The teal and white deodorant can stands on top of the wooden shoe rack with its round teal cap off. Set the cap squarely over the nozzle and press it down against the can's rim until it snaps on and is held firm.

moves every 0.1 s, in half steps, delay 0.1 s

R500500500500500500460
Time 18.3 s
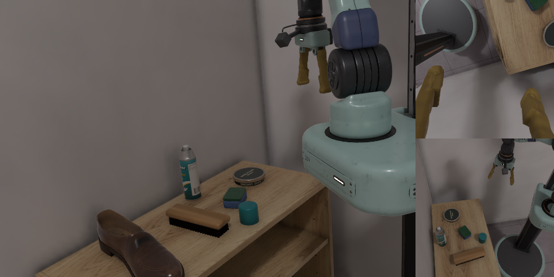C518 R555555508500600500475500597100e557482458

R494508499502504500500
R484520500506512501500
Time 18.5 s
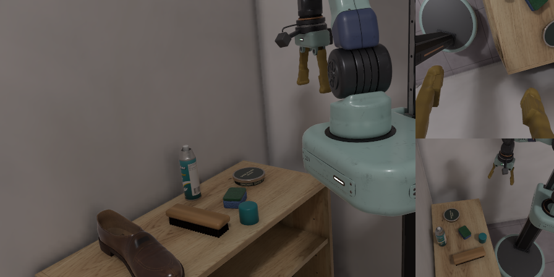C518 R555555508500600500476500597100e557482458

R474536499512520503500
R464548498516528504500
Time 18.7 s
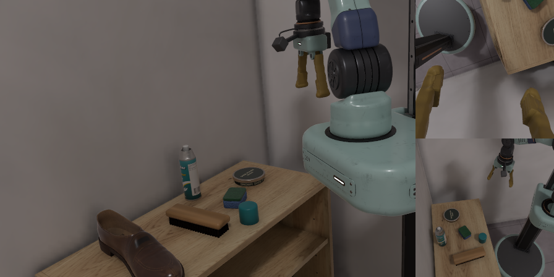C518 R552559508500600504483496598092e556482458

R458554495517532506500
R456556495517532510500
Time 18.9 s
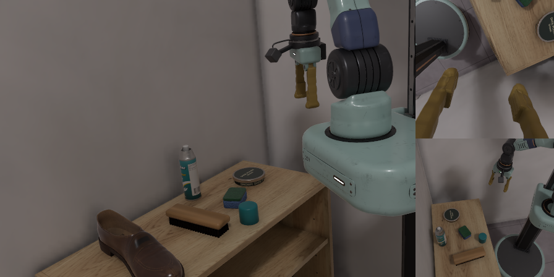C518 R548565507499599511495489599060e555482457

R458556493517532512500
R458556493515532514500
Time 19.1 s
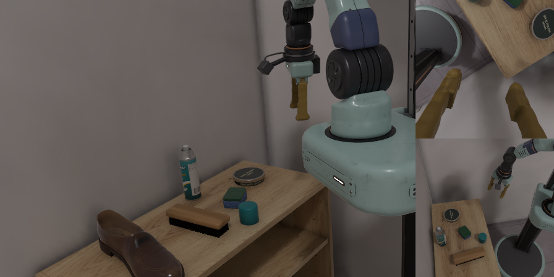C518 R543571507497599517507483598060e554482457

R459554491514530516500
R459554489514530518500
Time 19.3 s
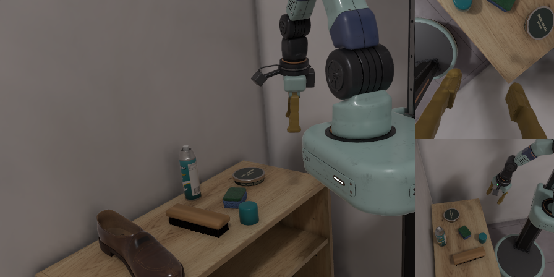C518 R539577506494597522519479596060e552483459

R459554489514530520500
R461556490512530519500
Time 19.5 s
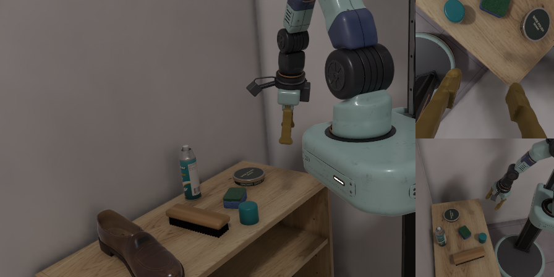C518 R535583505490595528531476592060e550484461

R461554488510528521500
R458554483509528523500
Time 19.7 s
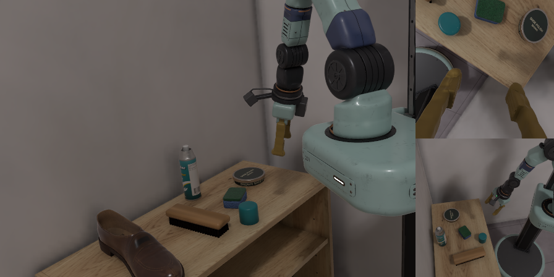C518 R531589504487593533542475587060e547487465

R456552481507526525500
R460552481505526527500
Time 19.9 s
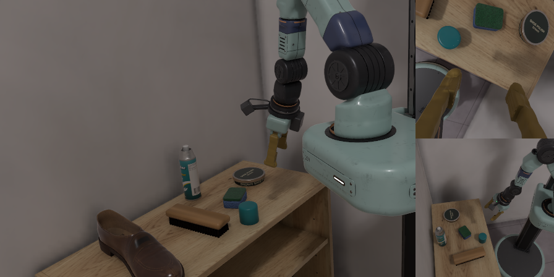C518 R527594502482591538553476582060e542491469

R462552482505524529500
R464554482503524528500
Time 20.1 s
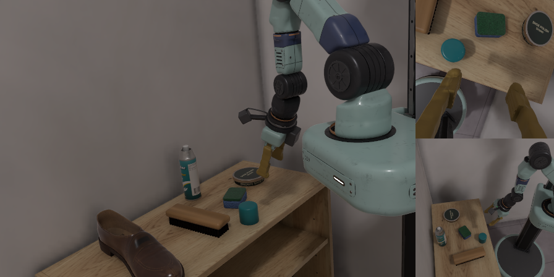C518 R523600500477588541562481576060e538497473

R466552480503524528500
R466552480501522530500
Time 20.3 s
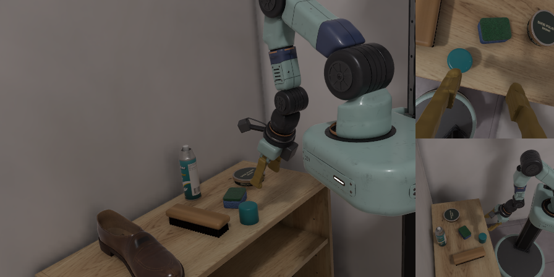C518 R519605498472585545570486570060e532504476

R470546480499518528500
R476538483497514524500
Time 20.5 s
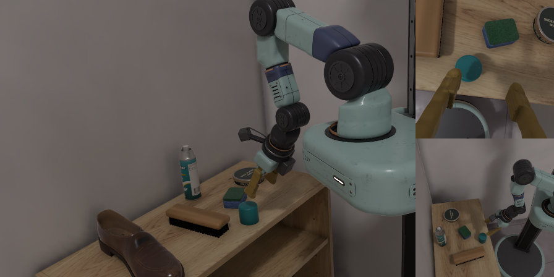C518 R516611496467582547576494564060e528513478

R483524488498510516500
hold
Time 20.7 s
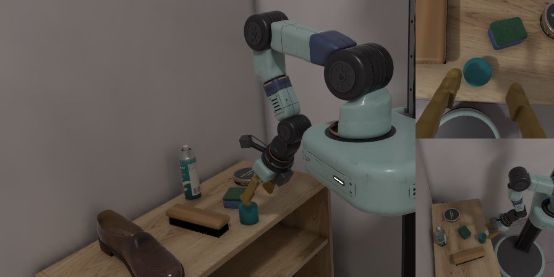C518 R514614494464580548579500561060e526518478

hold
hold
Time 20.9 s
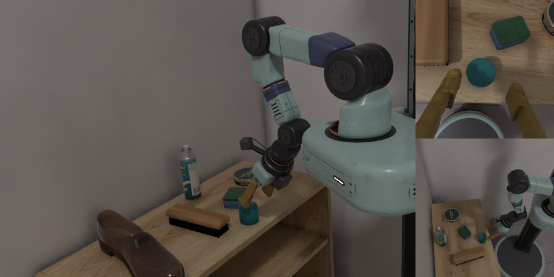C518 R514614494463580548579500561060e526518478

R500502502
R494508501500498500500
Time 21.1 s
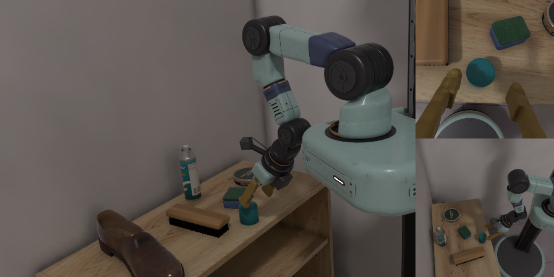C518 R514614494463580548579500561060e526518478

R488516503502496500500
R481530510
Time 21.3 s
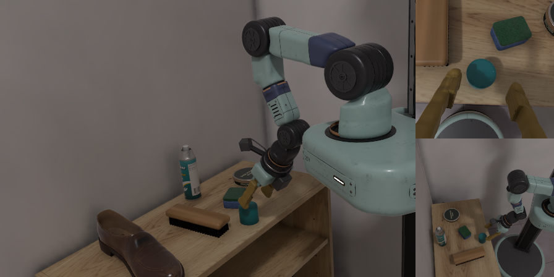C518 R512615495463580548578500562060e525520478

R476542517504498502500
R478542520
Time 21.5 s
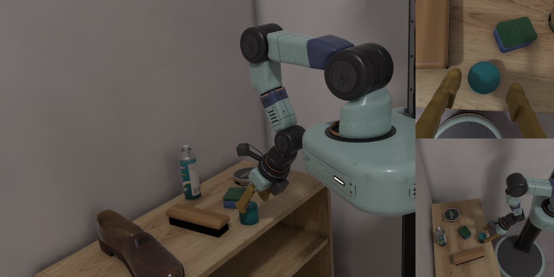C518 R510620497462579548578500562060e524524479

R484538516
R488528513
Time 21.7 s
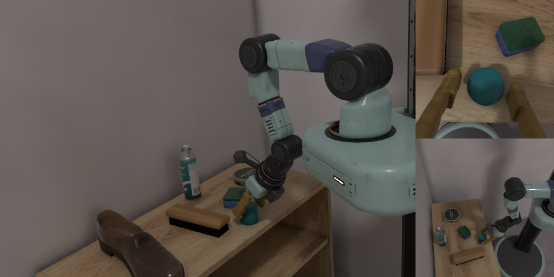C518 R508624499461578549578500563060e523528479

R493518509
R498510504
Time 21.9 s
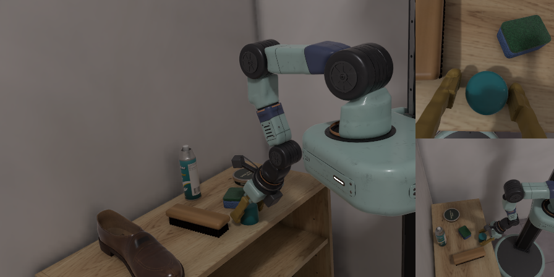C518 R507626500461578549578500563060e523530479

hold
R500500500
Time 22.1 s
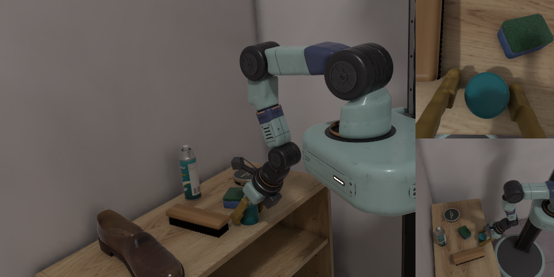C518 R507627500461578549578500563060e523530479

R500498500500500500483
hold
R500500500
hold
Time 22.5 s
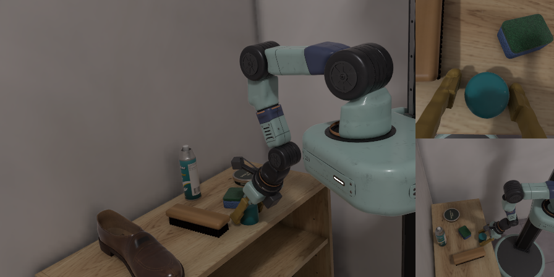C518 R507626500461578549578500563060e523530479

hold
hold
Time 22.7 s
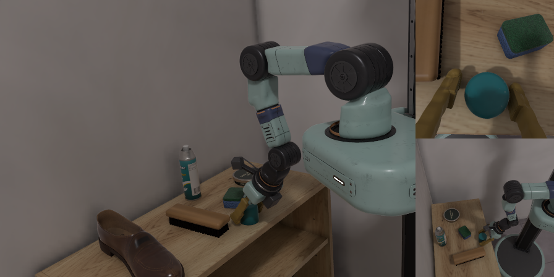C518 R507627500461578549578500563048e523530479

R500500500500500500493
hold
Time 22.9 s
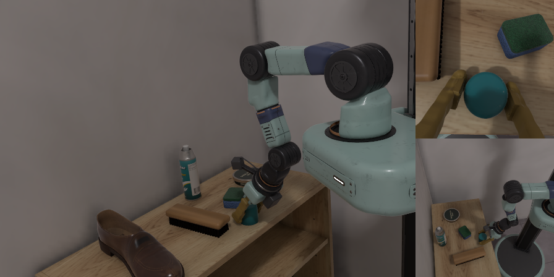C518 R507627500461578549578500563046e523530479

R500498500
R498486502
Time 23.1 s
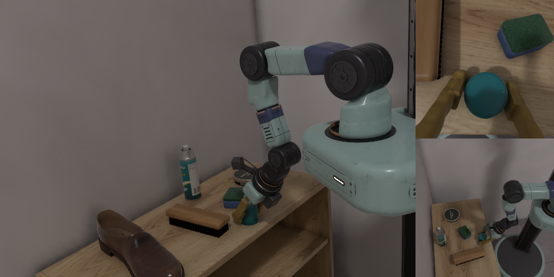C518 R507627500461578549578500563046e523530479

R495470506
R491448509
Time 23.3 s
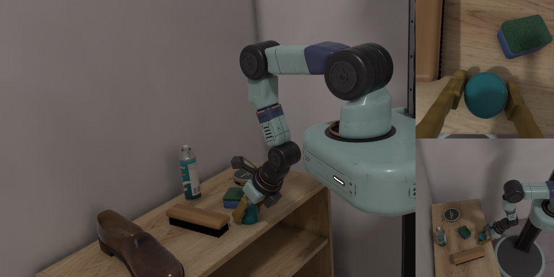C518 R507625500461578549578500563046e524527479

R486426515
R479414522
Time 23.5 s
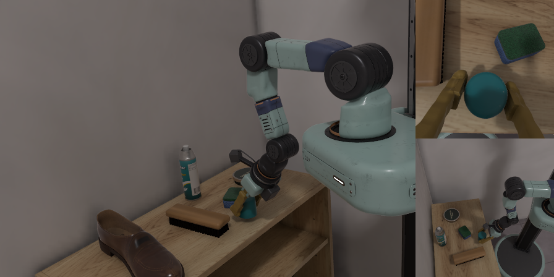C518 R506618501462579548578500563046e524519477

R472410531500498502500
R465412538
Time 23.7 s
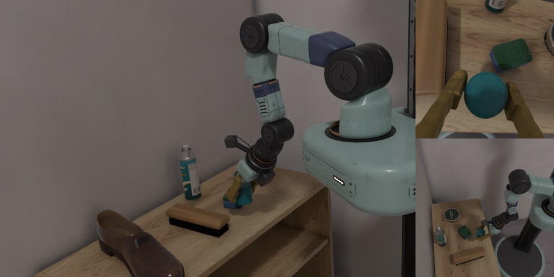C518 R503609504461579548578500563046e527509475

R461418546
R451426555
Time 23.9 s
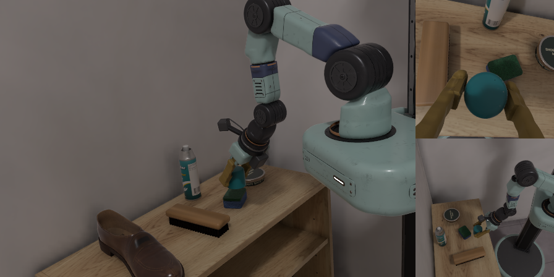C518 R500600508461579548577500563046e529502472

R447436560
R440450566502498500500
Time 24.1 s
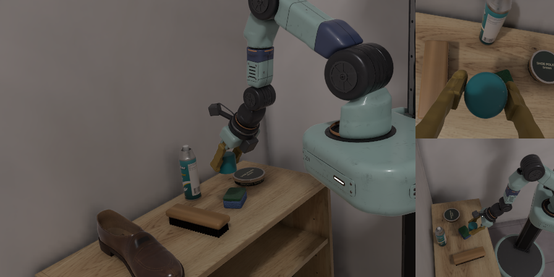C518 R495592514461579548577500563046e531499470

R438462569
R440476570
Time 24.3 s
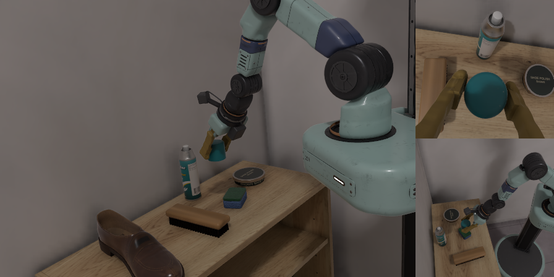C518 R488587521461579548577500564046e530500471

R444484564
R456492547
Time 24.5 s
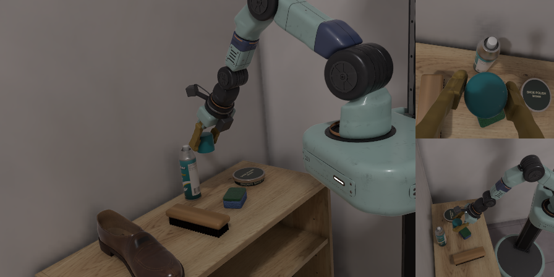C518 R482585528461579548577500564046e528504473

R470498531
R486502515
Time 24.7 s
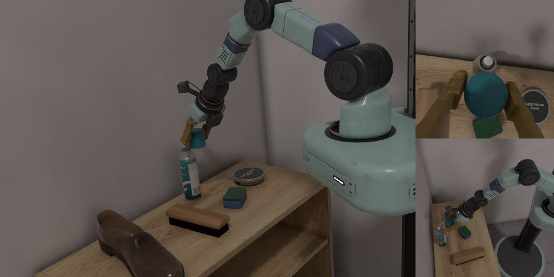C518 R478584533460579548577500564046e527508474

hold
hold
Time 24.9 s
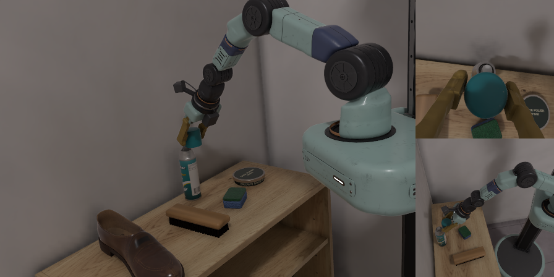C518 R477585534460578548577500564046e527508474

hold
hold
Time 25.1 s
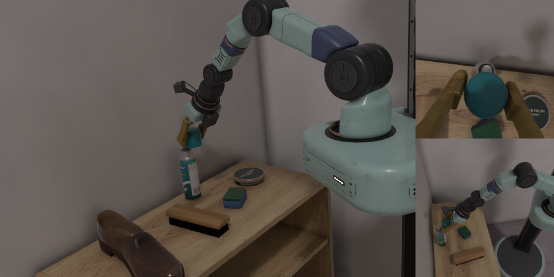C518 R477585534460578548577500564046e527508474

R493500511
R483500522
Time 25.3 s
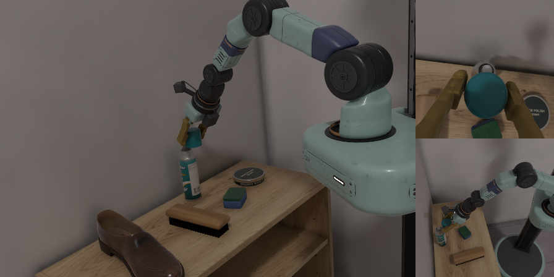C518 R476584535460578548577500564046e526509474

R474502533
R472506537
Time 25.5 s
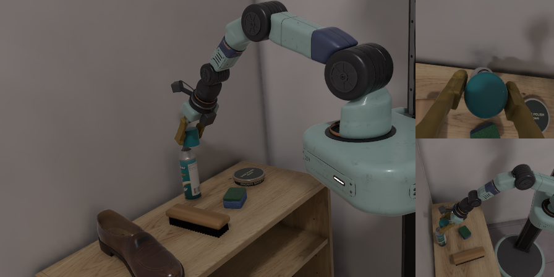C518 R474585538460578548577500564046e525513476

R479516528
R488526517
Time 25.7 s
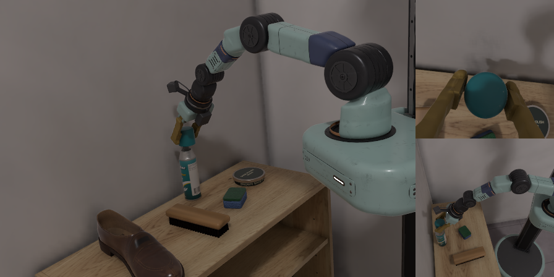C518 R471586541461579548577500564046e524519477

R493528507
R498526502
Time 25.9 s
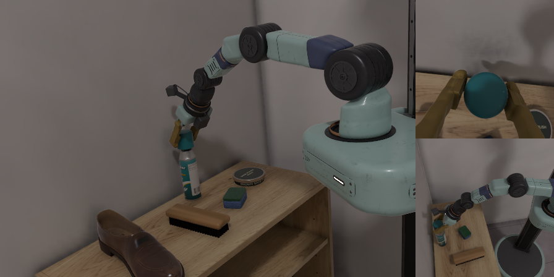C518 R471589542460578548577500564046e524523478

R500524498
R500522500500500500490
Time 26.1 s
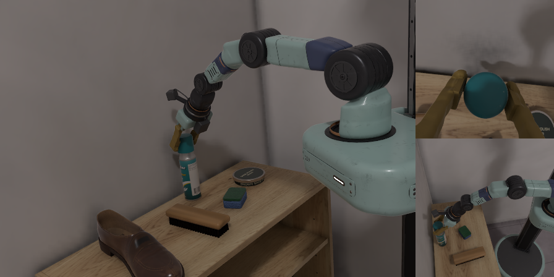C518 R471592542460578548577500564047e524524478

R500520500
R500518500
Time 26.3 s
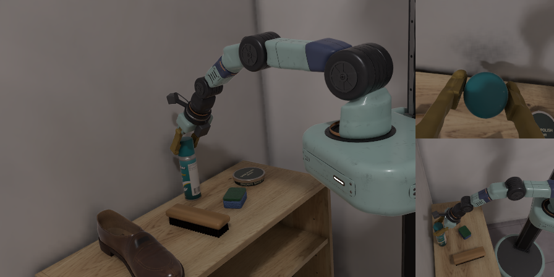C518 R471594542460578548577500564047e523526478

R500510500
hold
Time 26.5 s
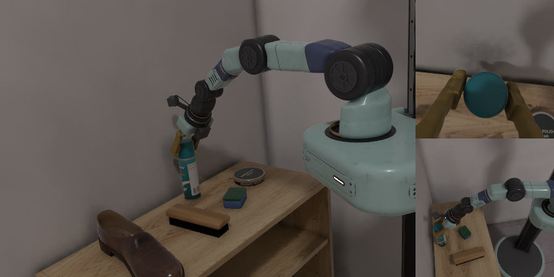C518 R470595542460578548577500564047e523527479

hold
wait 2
R500512500
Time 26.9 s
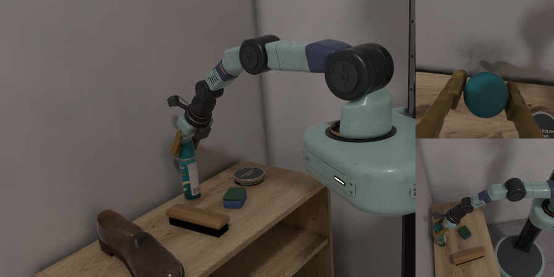C518 R470595542460578548577500564047e523527478

R500518500
R500524500
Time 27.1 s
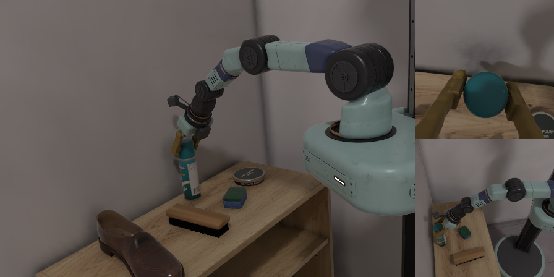C518 R470595542460578549577500564047e523528479

R498528502
hold
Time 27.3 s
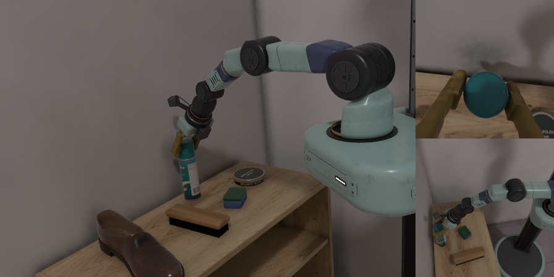C518 R470595542459577549577500564047e523529479

hold
hold
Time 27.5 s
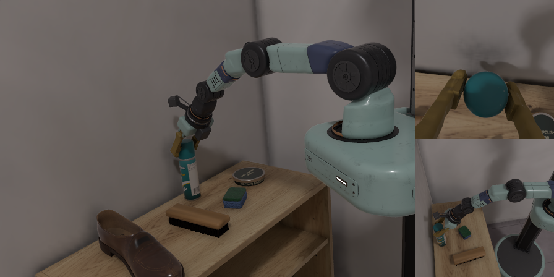C518 R470595543459577549577500564047e523529479

R500516500
R500504498496500498515
R500502498
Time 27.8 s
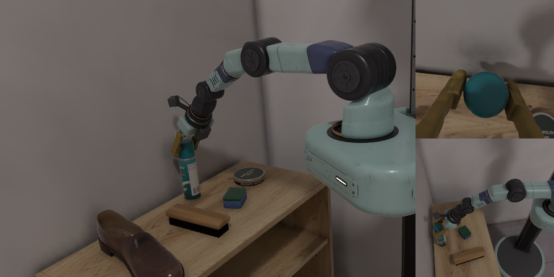C518 R470595542460577549577500564047e523527478

hold
R502500498
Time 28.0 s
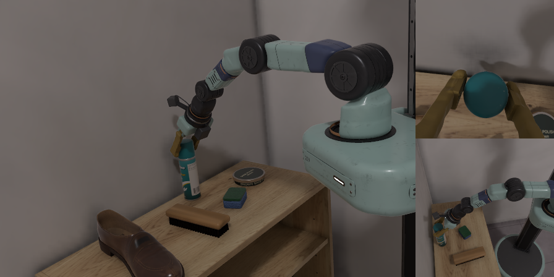C518 R470595542460578548577500564047e523527478

hold
hold
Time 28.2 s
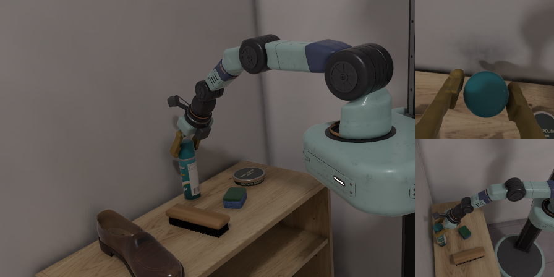C518 R471595542460578548577500564062e523527479

R500496500
R498474500
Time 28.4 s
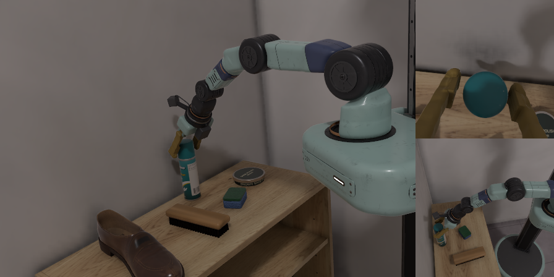C518 R471595542460578548577500564062e523526479

R498452502
R498450500
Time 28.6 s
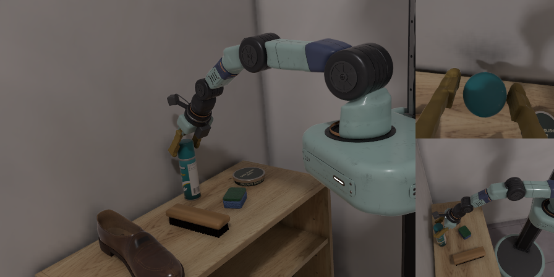C518 R470591542460578548577500564062e524523478

R498462500
R498480500
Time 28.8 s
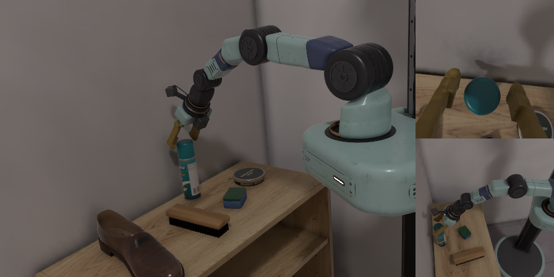C518 R470586542460578548577500564062e524520478

hold
hold
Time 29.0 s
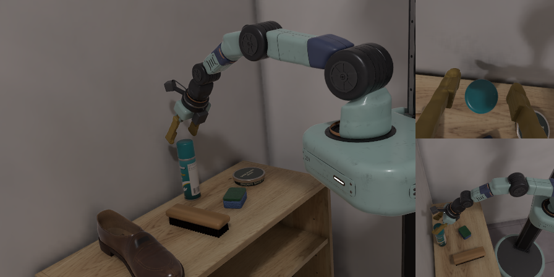C518 R470584542460578548577500564062e524520478

R500500500500500500460
R500500500500500500460
R500500500500500500460
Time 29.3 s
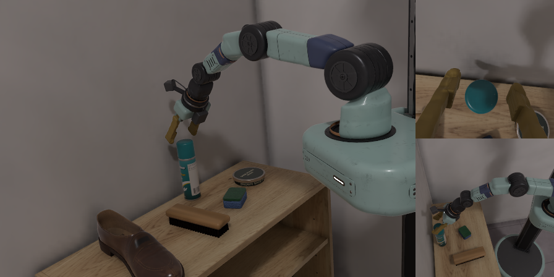C518 R470584542460578548577500564062e524520478

hold
R500500500500500500460
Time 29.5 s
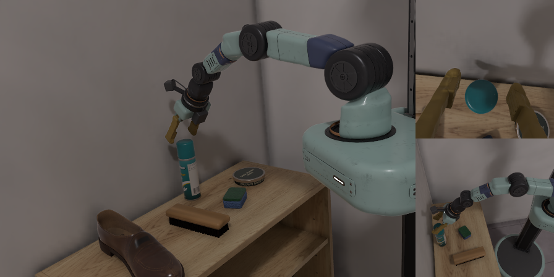C518 R470584542460578548577500564046e524520478

R500500500500500500467
hold
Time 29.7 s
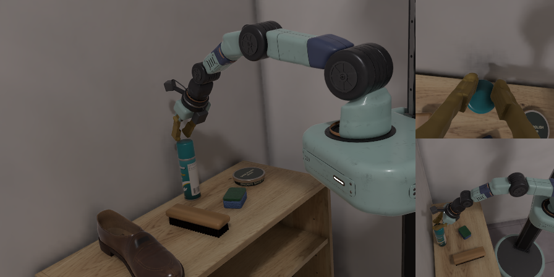C518 R470584542460578548577500564012e524520478

hold
hold
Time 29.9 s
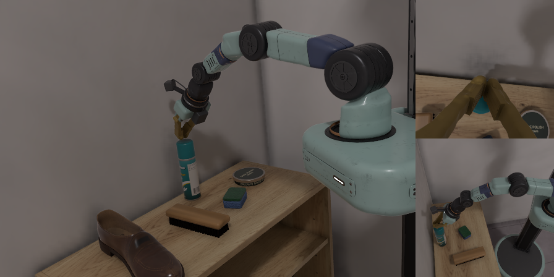C518 R470584542460578548577500564000e524520478

R500506500
R500514500
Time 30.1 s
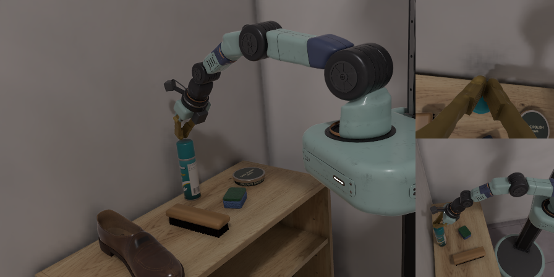C518 R470585542460578548577500564000e524520478

R500518502
R500518502
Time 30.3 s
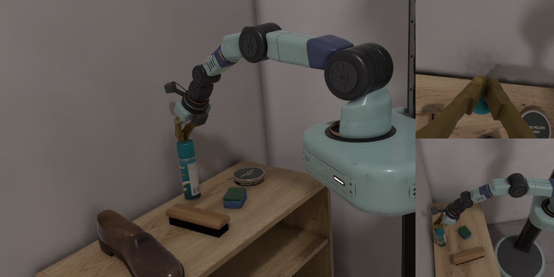C518 R470586543460578548577500564000e524522478

R500522500
R500530500
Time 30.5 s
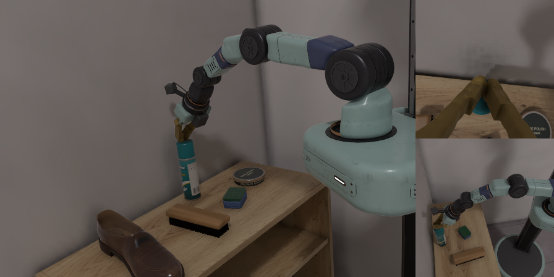C518 R470586543459577549577500564000e524522478

R500536502
R498544504
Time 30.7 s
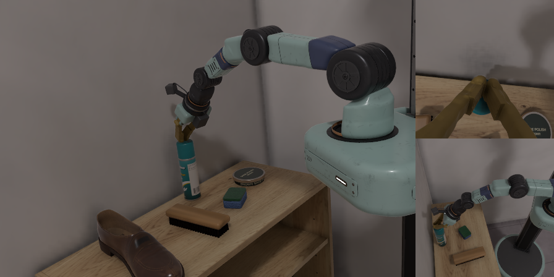C518 R470587543459577549577500564000e524523478

R498552502
R498556504
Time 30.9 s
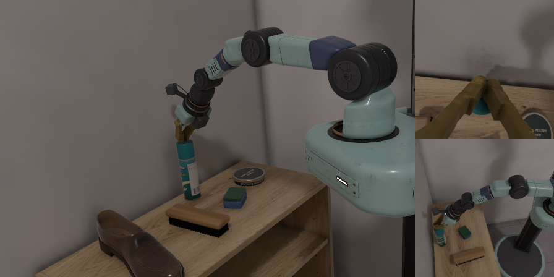C518 R470587542458576550577500564000e523524478

hold
hold
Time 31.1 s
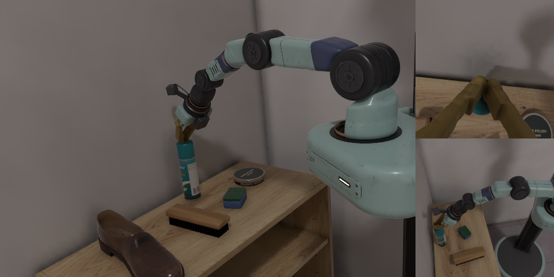C518 R470587542458575551577500564000e523526479

hold
R500540504
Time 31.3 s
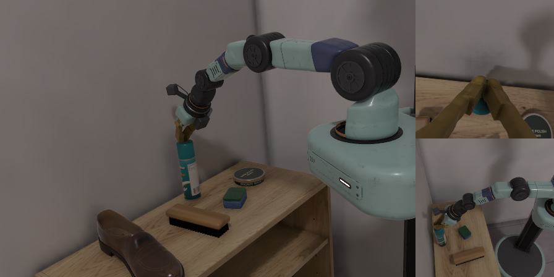C518 R470587542458575551577500564000e524527479

R500522504
R498506504
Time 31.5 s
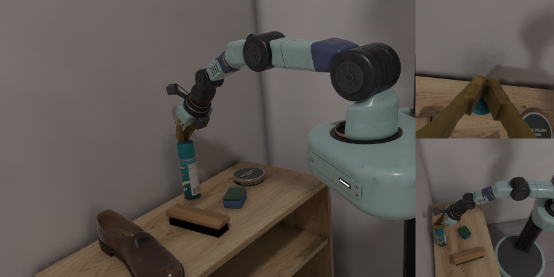C518 R470587542459577549577500564000e524525479

R498492502496500496540
R500488496498500498540
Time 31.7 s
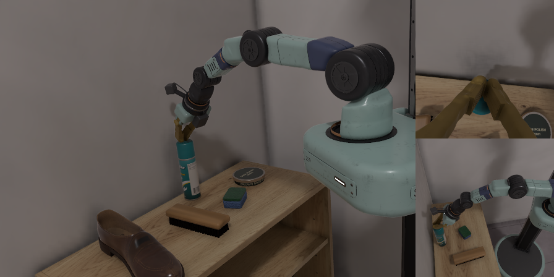C518 R470587543460578548577500564000e524522478

R501488494500500500540
R502494496500500500540
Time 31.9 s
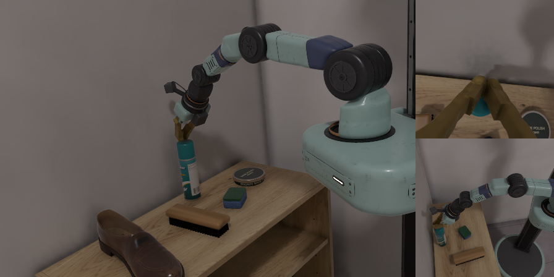C518 R470585542460578548577500564000e524521478

R502502500500500500540
R500502502500500500540
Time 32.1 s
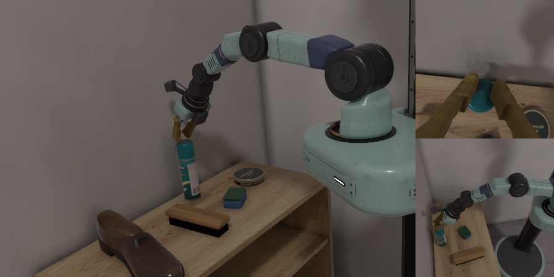C518 R470585543460578548577500564045e524520478

R500500500500500500517
hold
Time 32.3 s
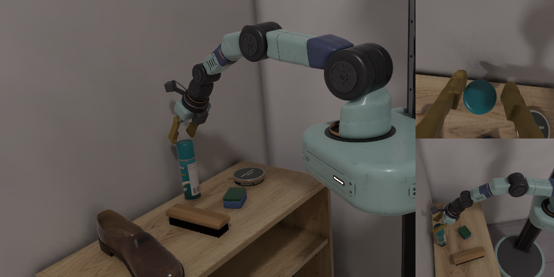C518 R470585543460578548577500564060e524520478

hold
hold
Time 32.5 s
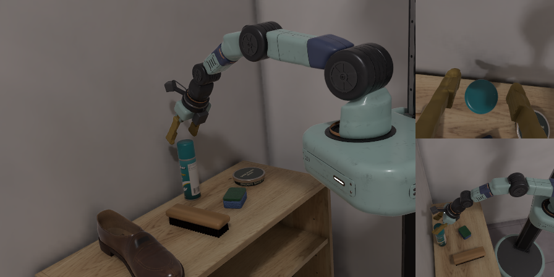C518 R470585543460578548577500564062e524520478

R500506500
R500524500
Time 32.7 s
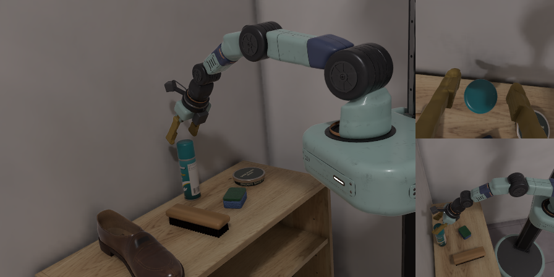C518 R470585543460578548577500564062e524521478

R500542498
R502546498
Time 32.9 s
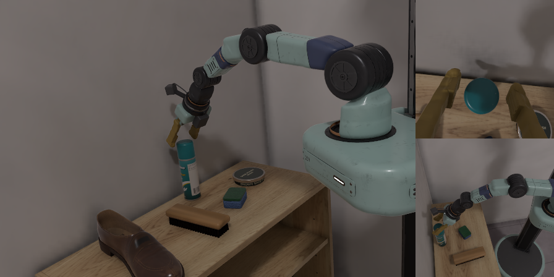C518 R470590542460578548577500564062e524523478

R502538500
R502522500
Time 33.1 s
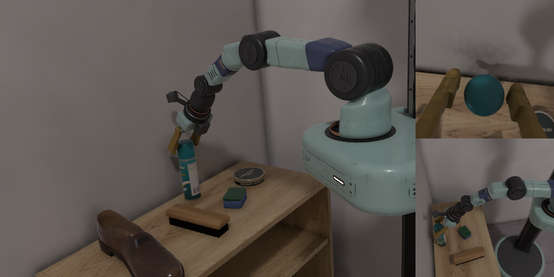C518 R470594542460578548577500564062e523526478

hold
hold
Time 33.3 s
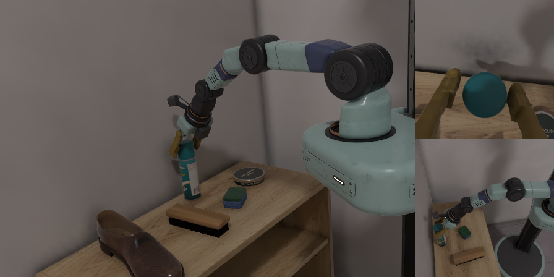C518 R471595542460578548577500564062e523527479

R500500500500500500460
R500500500500500500460
R500500500500500500460
hold
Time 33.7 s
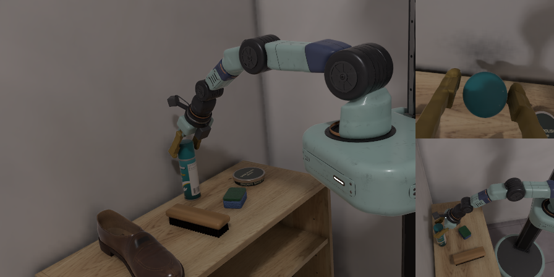C518 R471595542460578548577500564062e523527479

hold
R500500500500500500460
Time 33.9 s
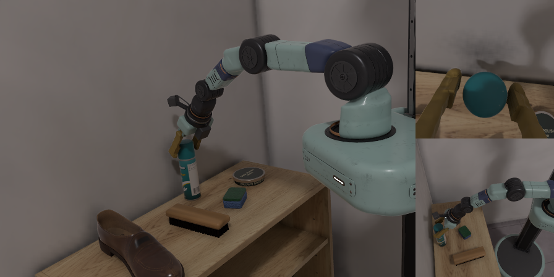C518 R471595542460578548577500564048e523527479

R500500500500500500490
R500500500500500500490
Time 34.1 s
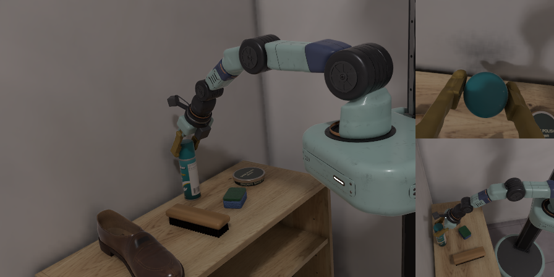C518 R471595542460578548577500564047e523527479

R500500500500500500490
R500496500
R500494500
R500494500
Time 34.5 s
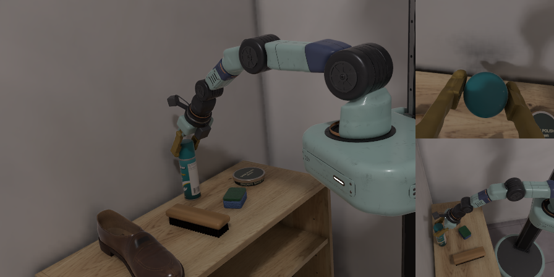C518 R471594542460578548577500564047e523526479

hold
hold
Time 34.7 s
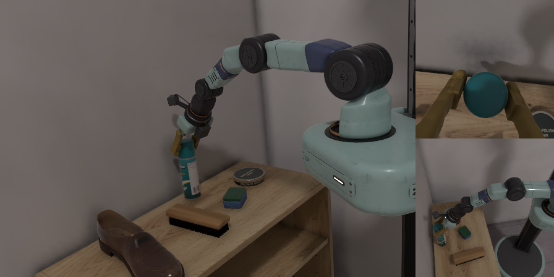C518 R471594542460578548577500564047e523526479

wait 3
R500502500
R500506500500500500517
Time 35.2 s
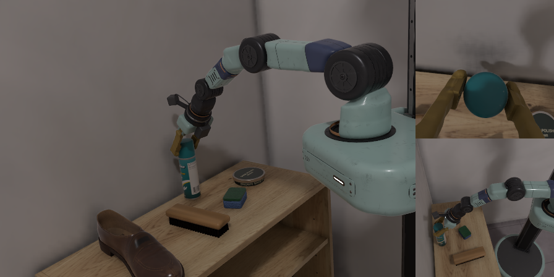C518 R471594542460578548577500564047e523526479

hold
R500502498
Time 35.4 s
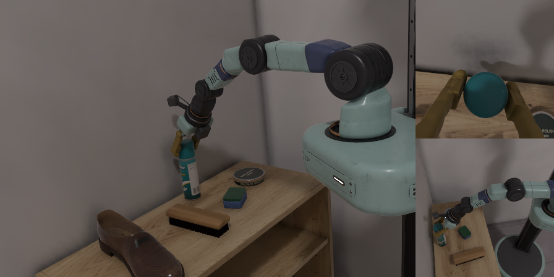C518 R470595543460578548577500564047e523527479

hold
hold
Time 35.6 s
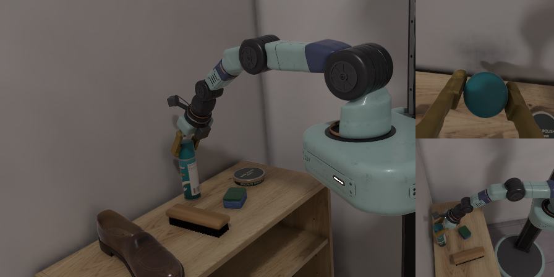C518 R471595542460578548577500564059e523527479

hold
R500498500
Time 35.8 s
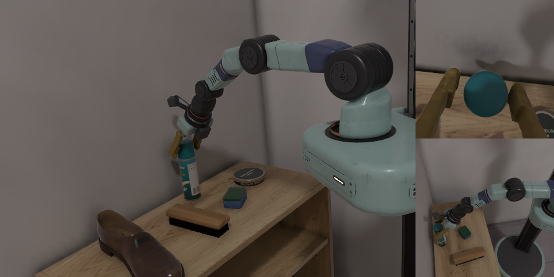C518 R471595542460578548577500564064e523527479

R502488498
R505472494
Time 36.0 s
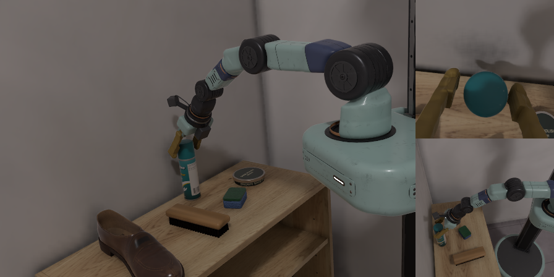C518 R471594542460578548577500564064e523526478

R512450485
R521432474500500500536
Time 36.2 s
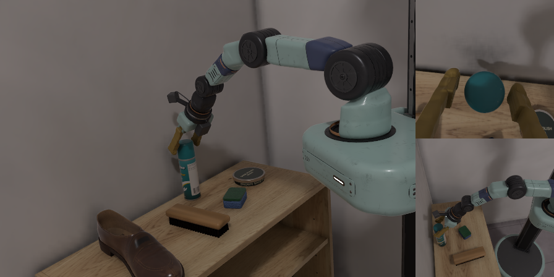C518 R472589541460578548577500564064e524520478

R530430463
R535438458
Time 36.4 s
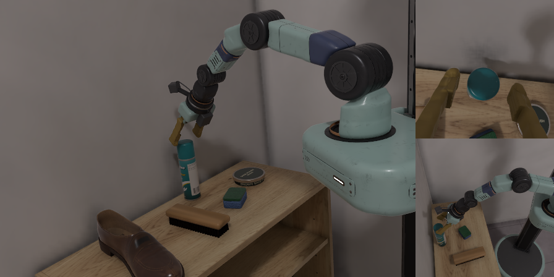C518 R475582537460578548577500564064e526510475

R530456465
R521474476
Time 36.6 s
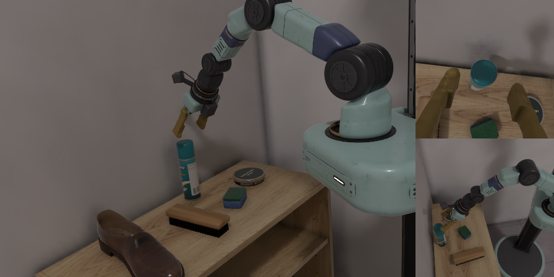C518 R478576533460578548577500564072e529503472

R509490489
hold
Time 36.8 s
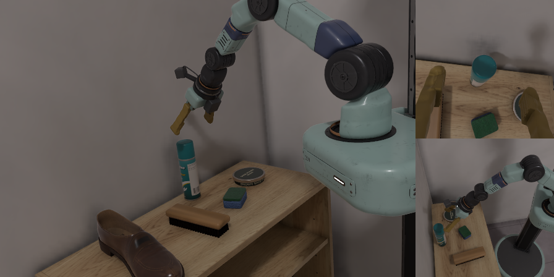C518 R479575532460578548577500564100e530501471

R500500500
hold
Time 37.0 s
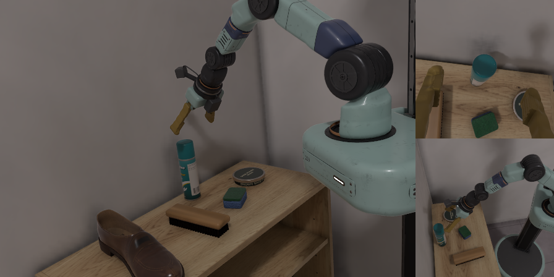C518 R479575532460578548577500564100e530501471

hold
hold
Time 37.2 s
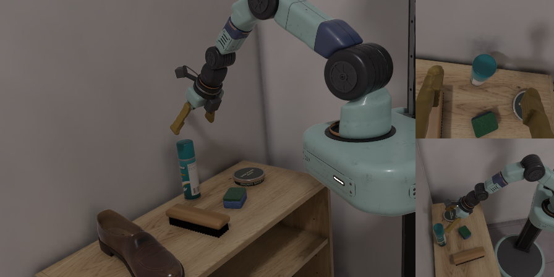C518 R479575532460578548577500564100e530500471

hold
hold
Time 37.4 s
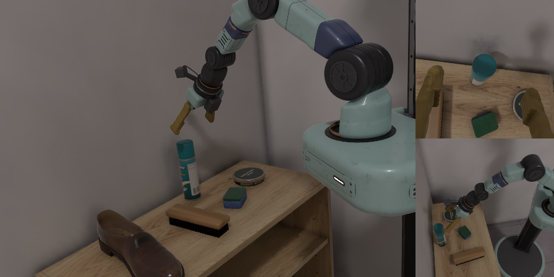C518 R479575532460578548577500564100e530500471

hold
hold
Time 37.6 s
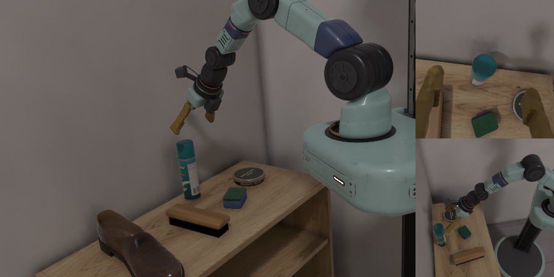C518 R479575532460578548577500564100e530501471

done
